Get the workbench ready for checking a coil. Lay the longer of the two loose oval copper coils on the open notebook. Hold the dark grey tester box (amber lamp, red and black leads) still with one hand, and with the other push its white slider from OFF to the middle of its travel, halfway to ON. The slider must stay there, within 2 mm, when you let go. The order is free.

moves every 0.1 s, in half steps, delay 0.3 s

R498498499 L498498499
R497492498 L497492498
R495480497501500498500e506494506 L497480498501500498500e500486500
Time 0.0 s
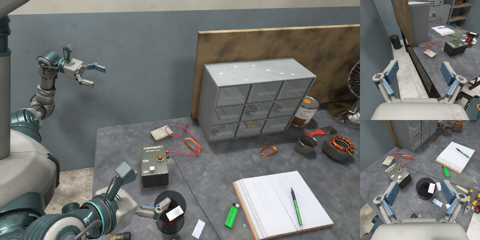C543 R486609313553552567578500437096e465629213 L418613440596524483481508402096e327669455

R495468497e502480504 L495466497e499474497
R493456496501500498500e503470507 L493454496501500498500e498462496
R495448497e512468515 L494448498e497452498
R498442499e517464521 L497442498500500500500e494442501
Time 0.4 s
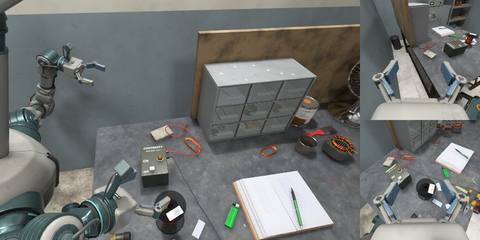C543 R486607312554551567578500437096e466628214 L418611440596523483481508402096e327668455

R498446499e511462517 L498444499e493444500
R498450499e502462508 L498450499e492448497
R499454497e496460502 L498454499e493454496
R498454499e498460503 L498454499e493452496
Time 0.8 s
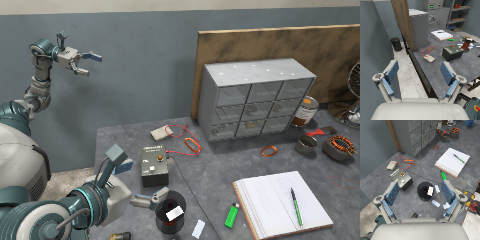C543 R485595312553551567578500438096e467621216 L418599440596523483481509402096e327657455

R498454499e496460502 L498456499e493454496
R498456499e494460501 L498456499e493456496
R498458499e494462501 L498456499e495456497
R501458498e496462502 L498456499e495454497
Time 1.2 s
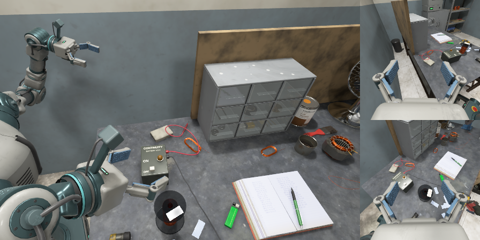C543 R485585312554551567578500438096e467611217 L418589440596523483481509402096e325646454

R501456498e498462503 L500458500e494454498
R500462500e499466504 L500462500e495458497
R500464500e499468504 L500464500e495460497
R501468498500500500500e496468499 L500468500499500502500e496464495
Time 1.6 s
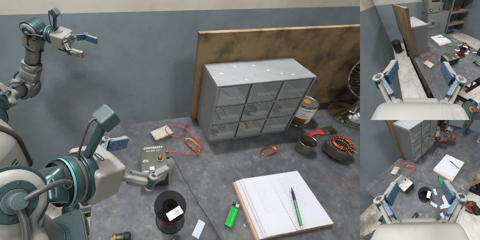C543 R486576312554551567578500438096e466602217 L418580440596523483481508402096e324636453

R501478498499500502500e488470492 L500478500e497474491
Le496488492
R498498499 L498498499
hold
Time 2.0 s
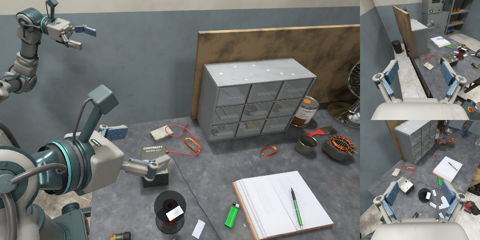C543 R486569312553552567578500438096e465595217 L418573440596524483481508402096e323627452

L500494500
hold
R497496498500500500460 L498496496
R494506501499504504460 L510506481504506505500
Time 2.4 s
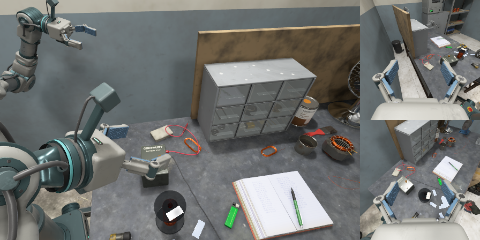C543 R487569313553552567578501438096e463593216 L419573441596524483481508402096e322626451

R493520507499506509460 L524520463507512512500
R492532512498508511460 L534530448510518514500
R490540512497510512465 L540538436511524517500
R488544514497510515500 L542542432512526518500e515444524
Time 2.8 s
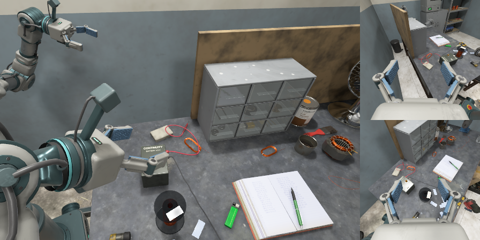C543 R486571313553554566577502436074e464593217 L420575438594527481477509403096e322625452

R487548516498512518500 L544544433514526519500e538454525
R487550516496512517500 L543546435514526519500e568482521
R487550516496512517500 L543546435512526518500
R489550517498512518500 L543548435512526518500
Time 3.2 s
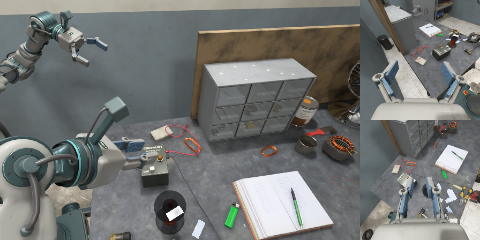C543 R484580317552560561571509431030e466595220 L430584424585541468460513410096e324614456

R487550516498512518500 L543548435514526519500
R487552516496512517500 L544550433514526519500
R487554516496512517500 L545554432512524518500
R486554517496512517500 L544556433512522518500
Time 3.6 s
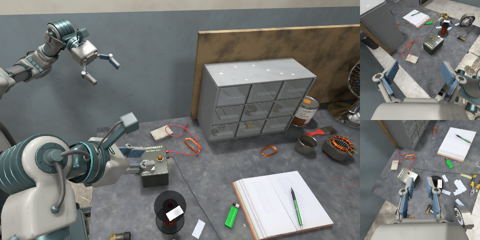C543 R482592321549568555563516424030e470598225 L440595410571556457441515421096e342613459

R486554517496512517500 L543556435512522518500
R486556517496512517500 L543558435512522515500
R486556517496512517500 L543560435512522515500
R485554516497512515500 L541562438513522516500
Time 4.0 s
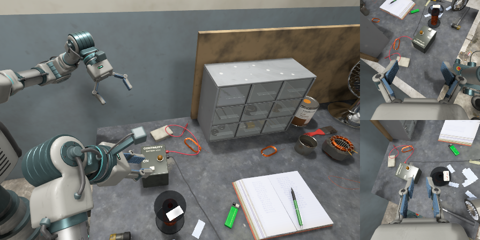C543 R480605325544576548553521418030e473602231 L450608396554569452425512435096e364617456

R486552514497512515500 L541564441512522518500
R488546514498510513500 L540560443511522517500
R488540514498508513500 L537556448510520514500
R491532511498506511500 L529548457509516511500
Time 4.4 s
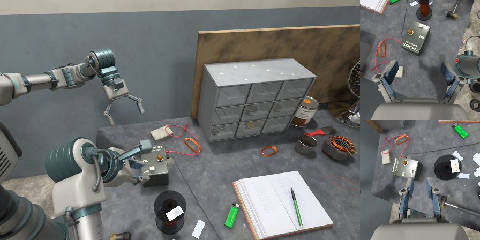C543 R477618329538582542542525413030e475609237 L460622382535580451414507450096e382620448

R492524509498506506500 L522536467507512507500
R492512504499504504500 L512518482503506502500
L501504496502502501500
R496496502 L497496501500500500500
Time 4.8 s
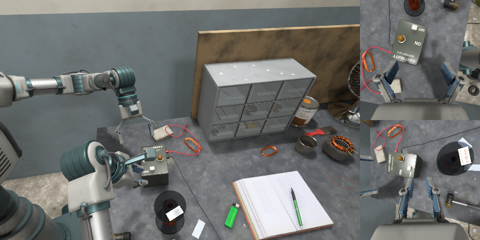C543 R476627331533586539534527410030e475614240 L468635371519586453407500464096e396621438

hold
L497496501
hold
R497494501
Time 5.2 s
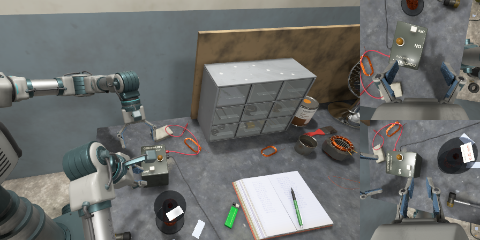C543 R475628332532587538533528410030e475615241 L469636369517587454406500466096e399621436

R496492499
hold
hold
hold
B503506495
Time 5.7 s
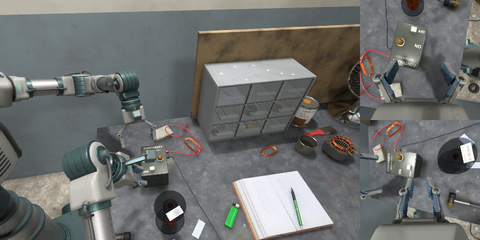C543 R475628332532587538533528410030e475615241 L469636369517587454406500465096e399621436

B509518483
B516532471
B521542462
B524547457
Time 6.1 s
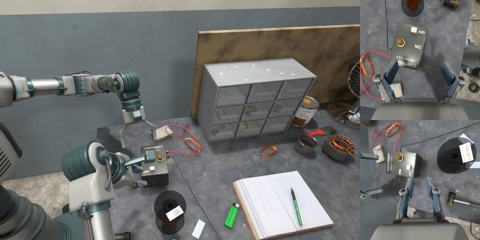C543 R475628331533586538532528409030e475615242 L470636369517587454406500466096e400621436

B524546457
B522540462
B516529471
B509515483
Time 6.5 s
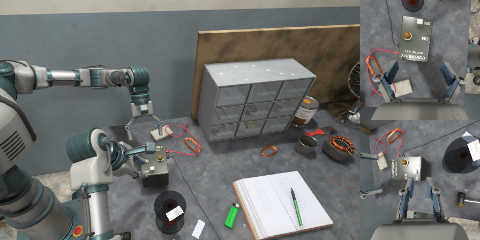C543 R476628340537586534521528406030e467615251 L475636378511587452403500478096e411621451

hold
hold
hold
hold
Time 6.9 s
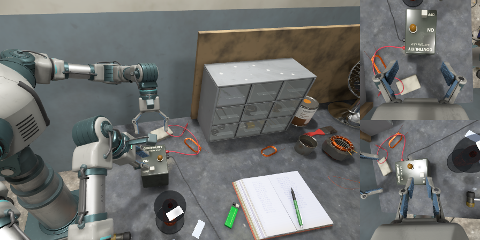C543 R477628345540587530514527405030e459615254 L479636383507586450401500485096e424621460

hold
hold
R497496505
hold
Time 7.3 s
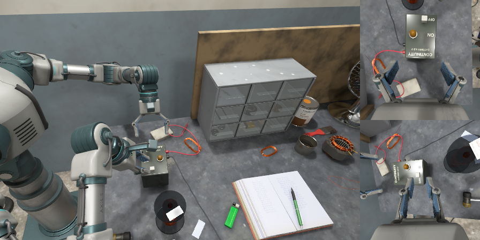C543 R477628342539586531514528405030e459615253 L479636380507587451401500485096e424621460

hold
hold
R506506506 L501516488
R514516512 L504534476500502500500
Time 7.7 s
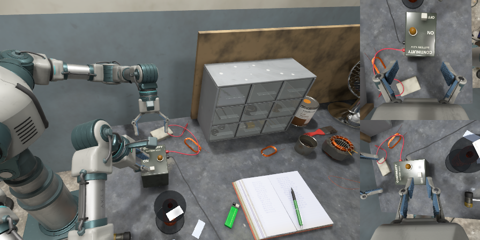C543 R477628344539587531514528405030e459615255 L479636381507587451401500485096e424621461

R517524514 L503536473
R517524514 L503530481
R511520512 L501526484
R507516512 L500524486
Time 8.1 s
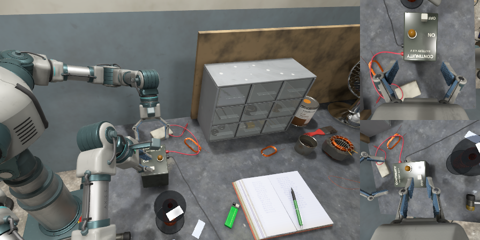C543 R480631345539587531514528405030e459616255 L480641378507587451401500486096e424623458

R503516509 L499524487
R502514508 L499522487498500499491
R500512507 L498512492
R497512505
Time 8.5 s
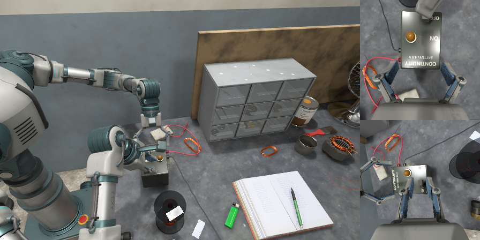C543 R482636347539587531514528405030e459619257 L480648374507587451401500486096e424626456

hold
R499500502
hold
hold
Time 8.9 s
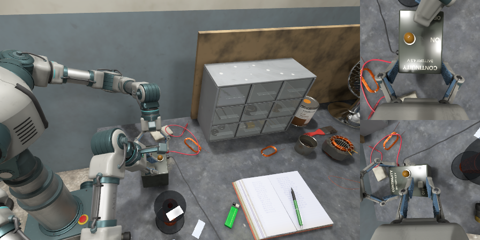C543 R483639348539587531514528405030e459621257 L480650372507587451401500486092e424627455

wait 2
R497496505
R496496509
R498496511
R498496511
R498498511
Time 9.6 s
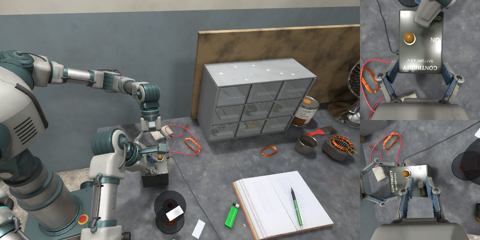C543 R483639349539586531514528405030e459621258 L480650372507587450401500486092e424628455

R497498512
R497498512
R498496511
R498496506
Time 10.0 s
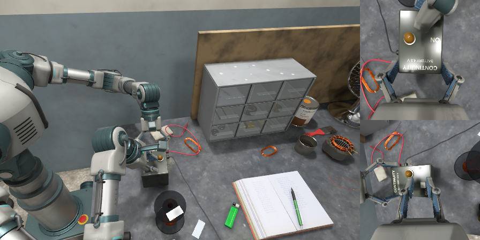C543 R483639351539587531514528405030e460622260 L480650372507587451401500486092e424628455

hold
R497498501
hold
hold
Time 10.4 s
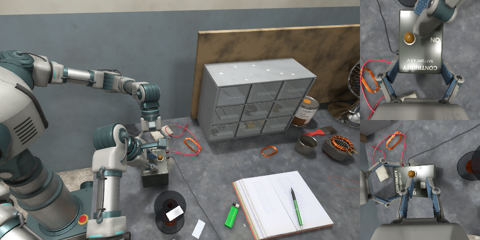C543 R482639353539587531514528405030e461622262 L480650372507587450401500486092e424628455

hold
R499498502
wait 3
R497490498
R499482494 L499498502501500498510
R501480496
R498482499 L496494502
R497480501 L494476513
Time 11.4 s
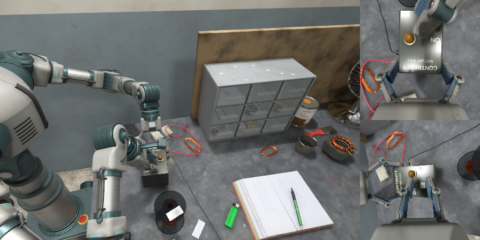C543 R482639353539586531514528405030e461622262 L480650372507587450401500486092e424628455

R497480501 L489456524
R498482503 L467448521
R499482504500500500492 L442452512
R499484504498502499500 L421462503
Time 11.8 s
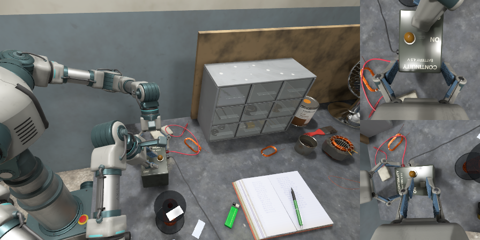C543 R483635352539586531514528405030e462620262 L480648373508587451401501485096e424627455

R501486506498504499500 L411470496499502502500
R505488511497510501500 L406474493
R507488514494516501500e521486533 L405474492
R512490522493522500500e530472546 L405474492
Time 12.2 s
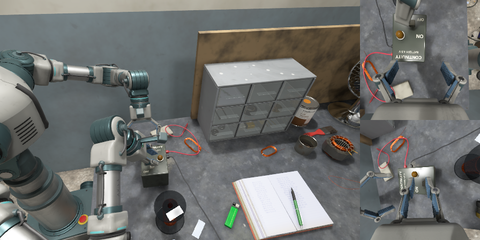C543 R483632352540586531513528405022e463618264 L469639376509587451401501485096e421624462

R519490529491528499500e535466556 L407474491
R523492534490532501500e533462565 L412474492
R523490537490534501500e530460570 L418476494
R522490536491534499500e526458570 L430480494
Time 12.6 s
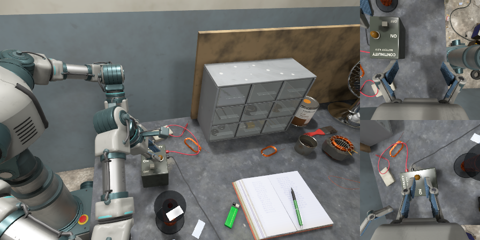C543 R485630355542588523502524403022e468615270 L449633375508587451401501486096e417624466

R520492535491534499500e521458569 L447486496
R521496533490534501500e517460569 L471490497
R521500533490534501500e512462568 L489496498501500503500
R520502532490534501500e507464565
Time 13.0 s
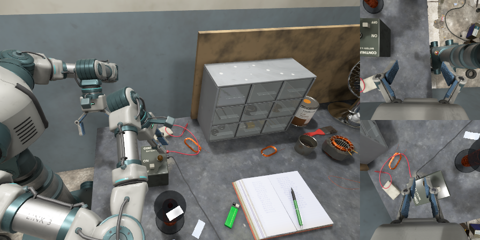C543 R491629363545589505477517404022e475606285 L432629373508587451401501485096e417623467

R521506533491534499500e504464567
R526522544489534498500e500460577
R534540554490532501500e494460589
R537552556491532499500e486466594
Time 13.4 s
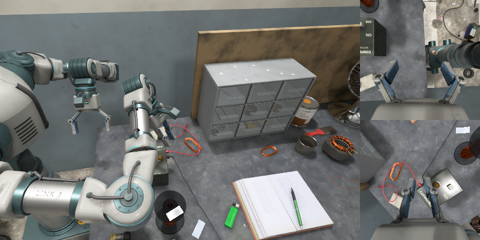C543 R496630370543589486453509412022e478598300 L429628373507587451401500485096e418622467

R535558549494530498500e480478595
R527552539496524499500e478494584
R519540529496518499500e478512562
R510520514e487512537
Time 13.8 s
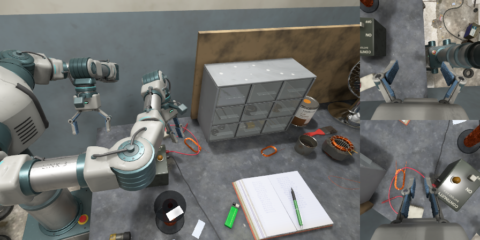C543 R504638381537587467431502427022e476589319 L429628373507587451401500486096e418622467

R501506503
L498496496
hold
hold
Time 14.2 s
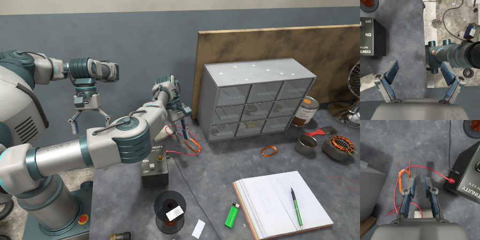C543 R509647388532585458421499438022e472589333 L429628373507587451401500486096e418622467

hold
R498498496 L498496496
R499498494 L498494496
hold
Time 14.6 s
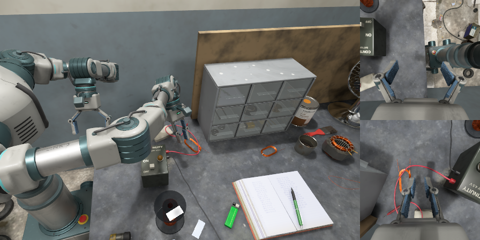C543 R508647388532586459422500437022e473589333 L429628373507587451401500486096e418622467

hold
hold
R514514512
R528532523
R529538524
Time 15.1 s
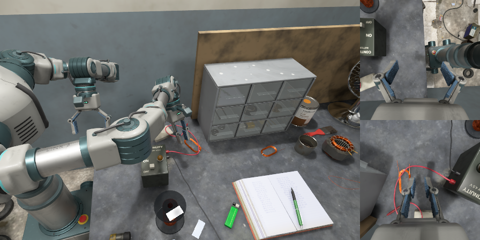C543 R509648388532586459422500437022e473589332 L429627373507587451401500486096e418622467

R526534519503498499500
R515530510
R507530500
R503530495
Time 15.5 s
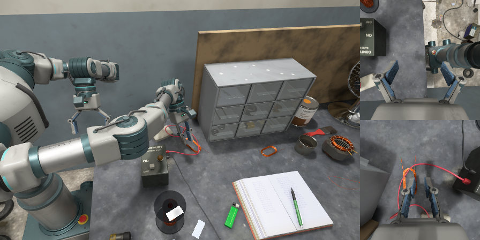C543 R513654392531586459422499438022e470593339 L429628373507587451401500486096e418622467

R502524494
R498512496
hold
R498500499
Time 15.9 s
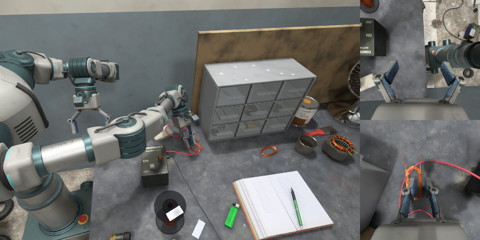C543 R516661393532586460422500437022e468598342 L429627373507587451401500486096e418622467

R499500497500500500478
hold
hold
R498500496
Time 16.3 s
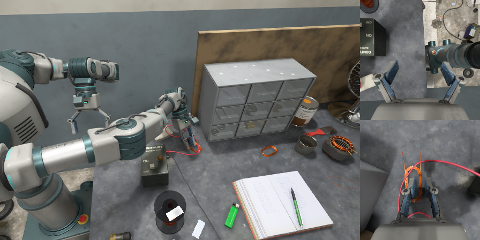C543 R516663393532586460422500437021e468599342 L429627373507587451401500486096e418622466

hold
hold
hold
hold
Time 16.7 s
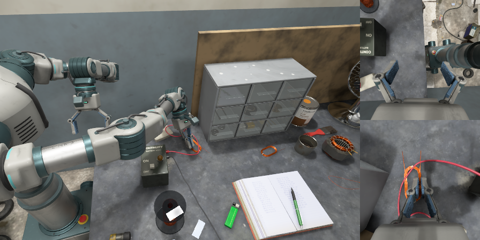C543 R516663393532586460422500437004e468599342 L429628373507587451401500486096e418622467

R491492499507500504500
R482484505511500509500
R471478512512500510500
R461478515511500509500
R457480517511500509500
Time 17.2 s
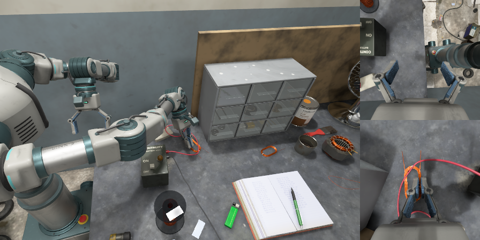C543 R515662394531588463422501437004e468599341 L429628373507587451401500486096e418622467

R460480517509500508500
R465478513
R472472510498496499500e496484509
R481466504491492492500e495476516
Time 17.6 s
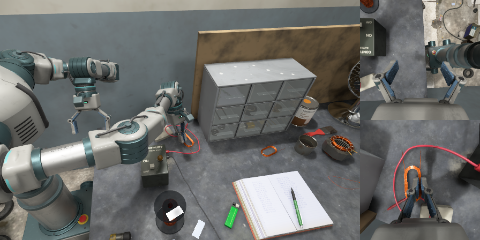C543 R507658398525592471423500437004e470597338 L429627373507587451401500486096e418622467

R486460500484492487500
R489464498484492487500
R492470497488494490500
R495480497494498494500
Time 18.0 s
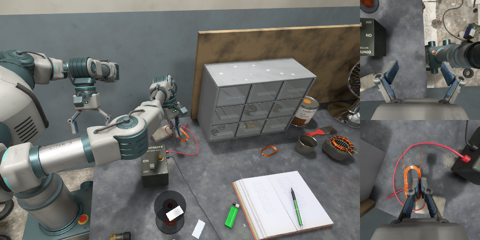C543 R502652400529590468425500434004e470593338 L429628373507587451401500486096e418622467

hold
hold
hold
R519498479500494500500
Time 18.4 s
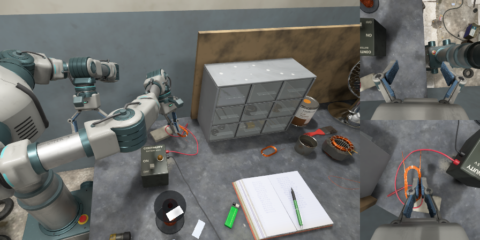C543 R501647400535586463427500431004e469590341 L429627373507587451401500486096e418622467

R541498455500488500500
R560496439500486500500
R568496430500484500500
R571496425500482500500e523492429
R571496425501480498500e520492427
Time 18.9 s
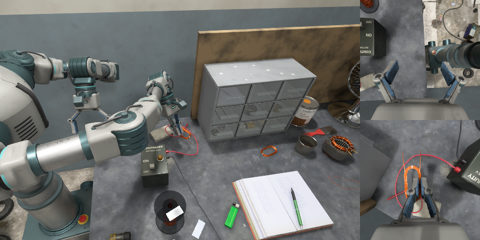C543 R505648396537586464430500428004e471589336 L429627373507587451401500486096e418622466

R571496425500482500500e514494432
R571496425500482500500e510496437
R573494426500482500500 L497498498
R573496426501482498500
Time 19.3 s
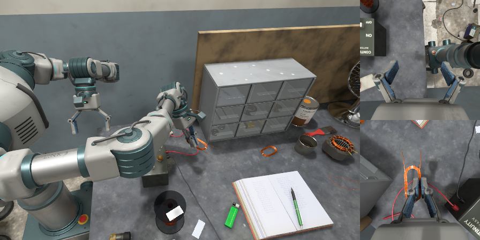C543 R521647380542586470441500419004e476587320 L429627373507587451401500486096e418622466

R571496425501482498500
R570496427500480500500
R570496427500480500500
R570496427501482498500
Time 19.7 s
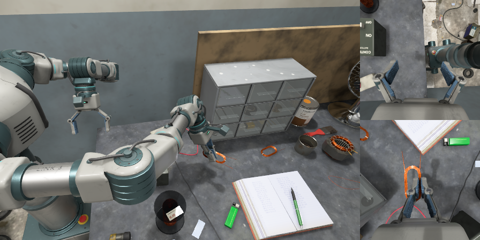C543 R537647364545586476452500412004e478587306 L429628373507587451401500486096e418622467

R572496428501482498500e497506469
R572496428501482498500e499506480
R572494428501482498500
R568496430501482498500
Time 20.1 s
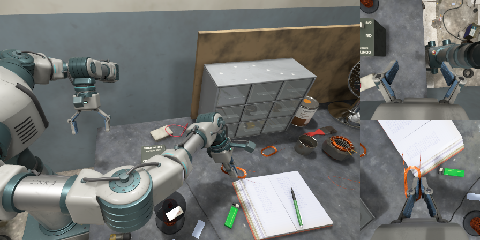C543 R554647348548586482466500406004e478588295 L429627373507587451401500486096e418622467

R558502438499484497500
R548512450499488497500
R529526471498492499500
R509534489
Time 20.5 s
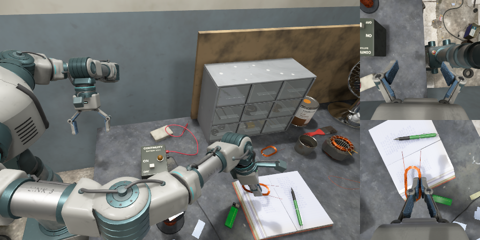C543 R570647332550586490479500402004e477590291 L429627373507587451401500485096e418622466

R500530500
R496520502
R493514503
R494512501
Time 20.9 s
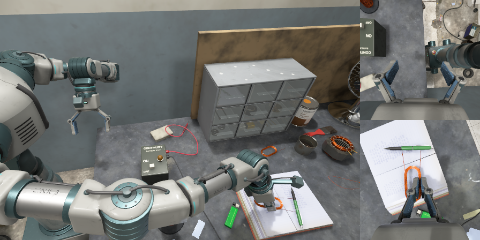C543 R578653324551586492485500401004e478595294 L429628373507587451401500486096e418622466

R494506501
R494502501
hold
hold
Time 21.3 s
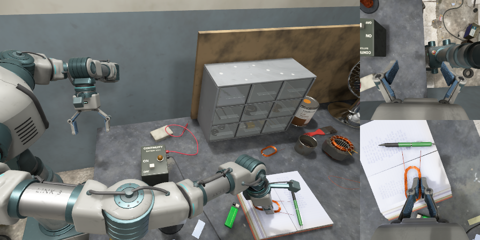C543 R578658324551586492485500401004e477597295 L429627373507587451401500486096e418622466

R492504502502500501516
R489500502
R479484506
R471462505500500500540e498472470
R462436503500502500540
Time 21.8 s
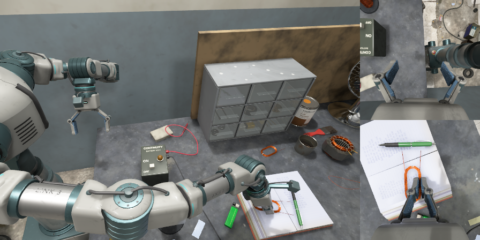C543 R578658324551586492485500401005e477598294 L429627373507587451401500486096e418622466

R453424505500502500540
R452424507501500503540
R458430506501500503530
R465440506
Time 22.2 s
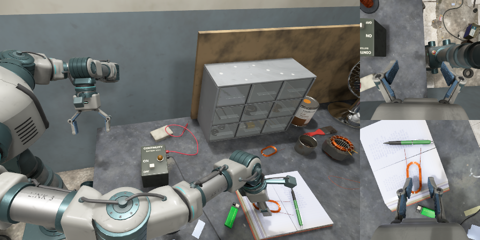C543 R572651325551586492485500401047e477592286 L429627373507587451401500486096e418622466

R472452506
R483472503
R493488500
hold
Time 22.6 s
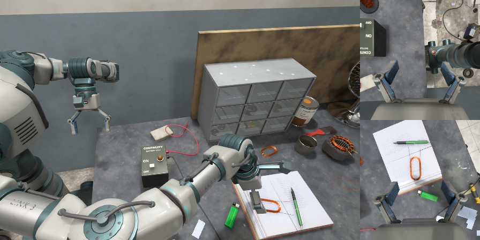C543 R564637326551586493485501401096e474584278 L429627373507587451401500486096e418622467

hold
hold
hold
R496496502
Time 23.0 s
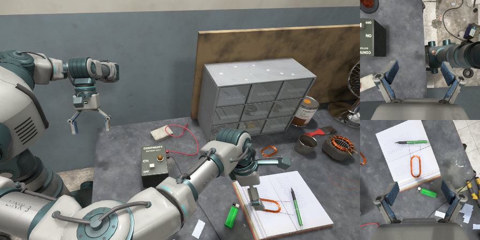C543 R562634326551586493485500401096e474583277 L429628373507587451401500486096e418622467

R497494505
hold
hold
hold
hold
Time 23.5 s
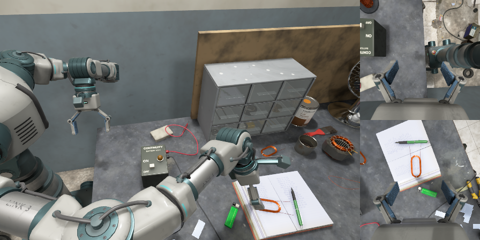C543 R562633327550586493485500401096e474583277 L429627373507587451401500486096e418622466

hold
hold
hold
hold
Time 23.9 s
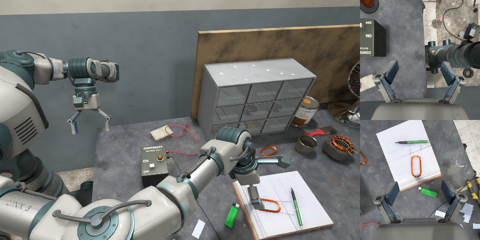C543 R562633326550586493485500401096e474582277 L429627373507587451401500486096e418622467

hold
hold
hold
hold
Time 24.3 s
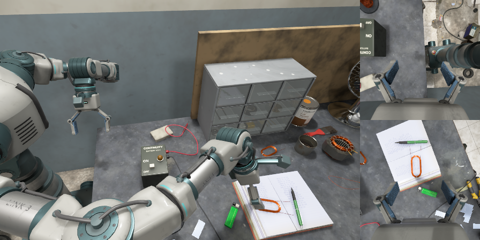C543 R562633326550586493485500401096e474582277 L429627373507587451401500486096e418622467

done
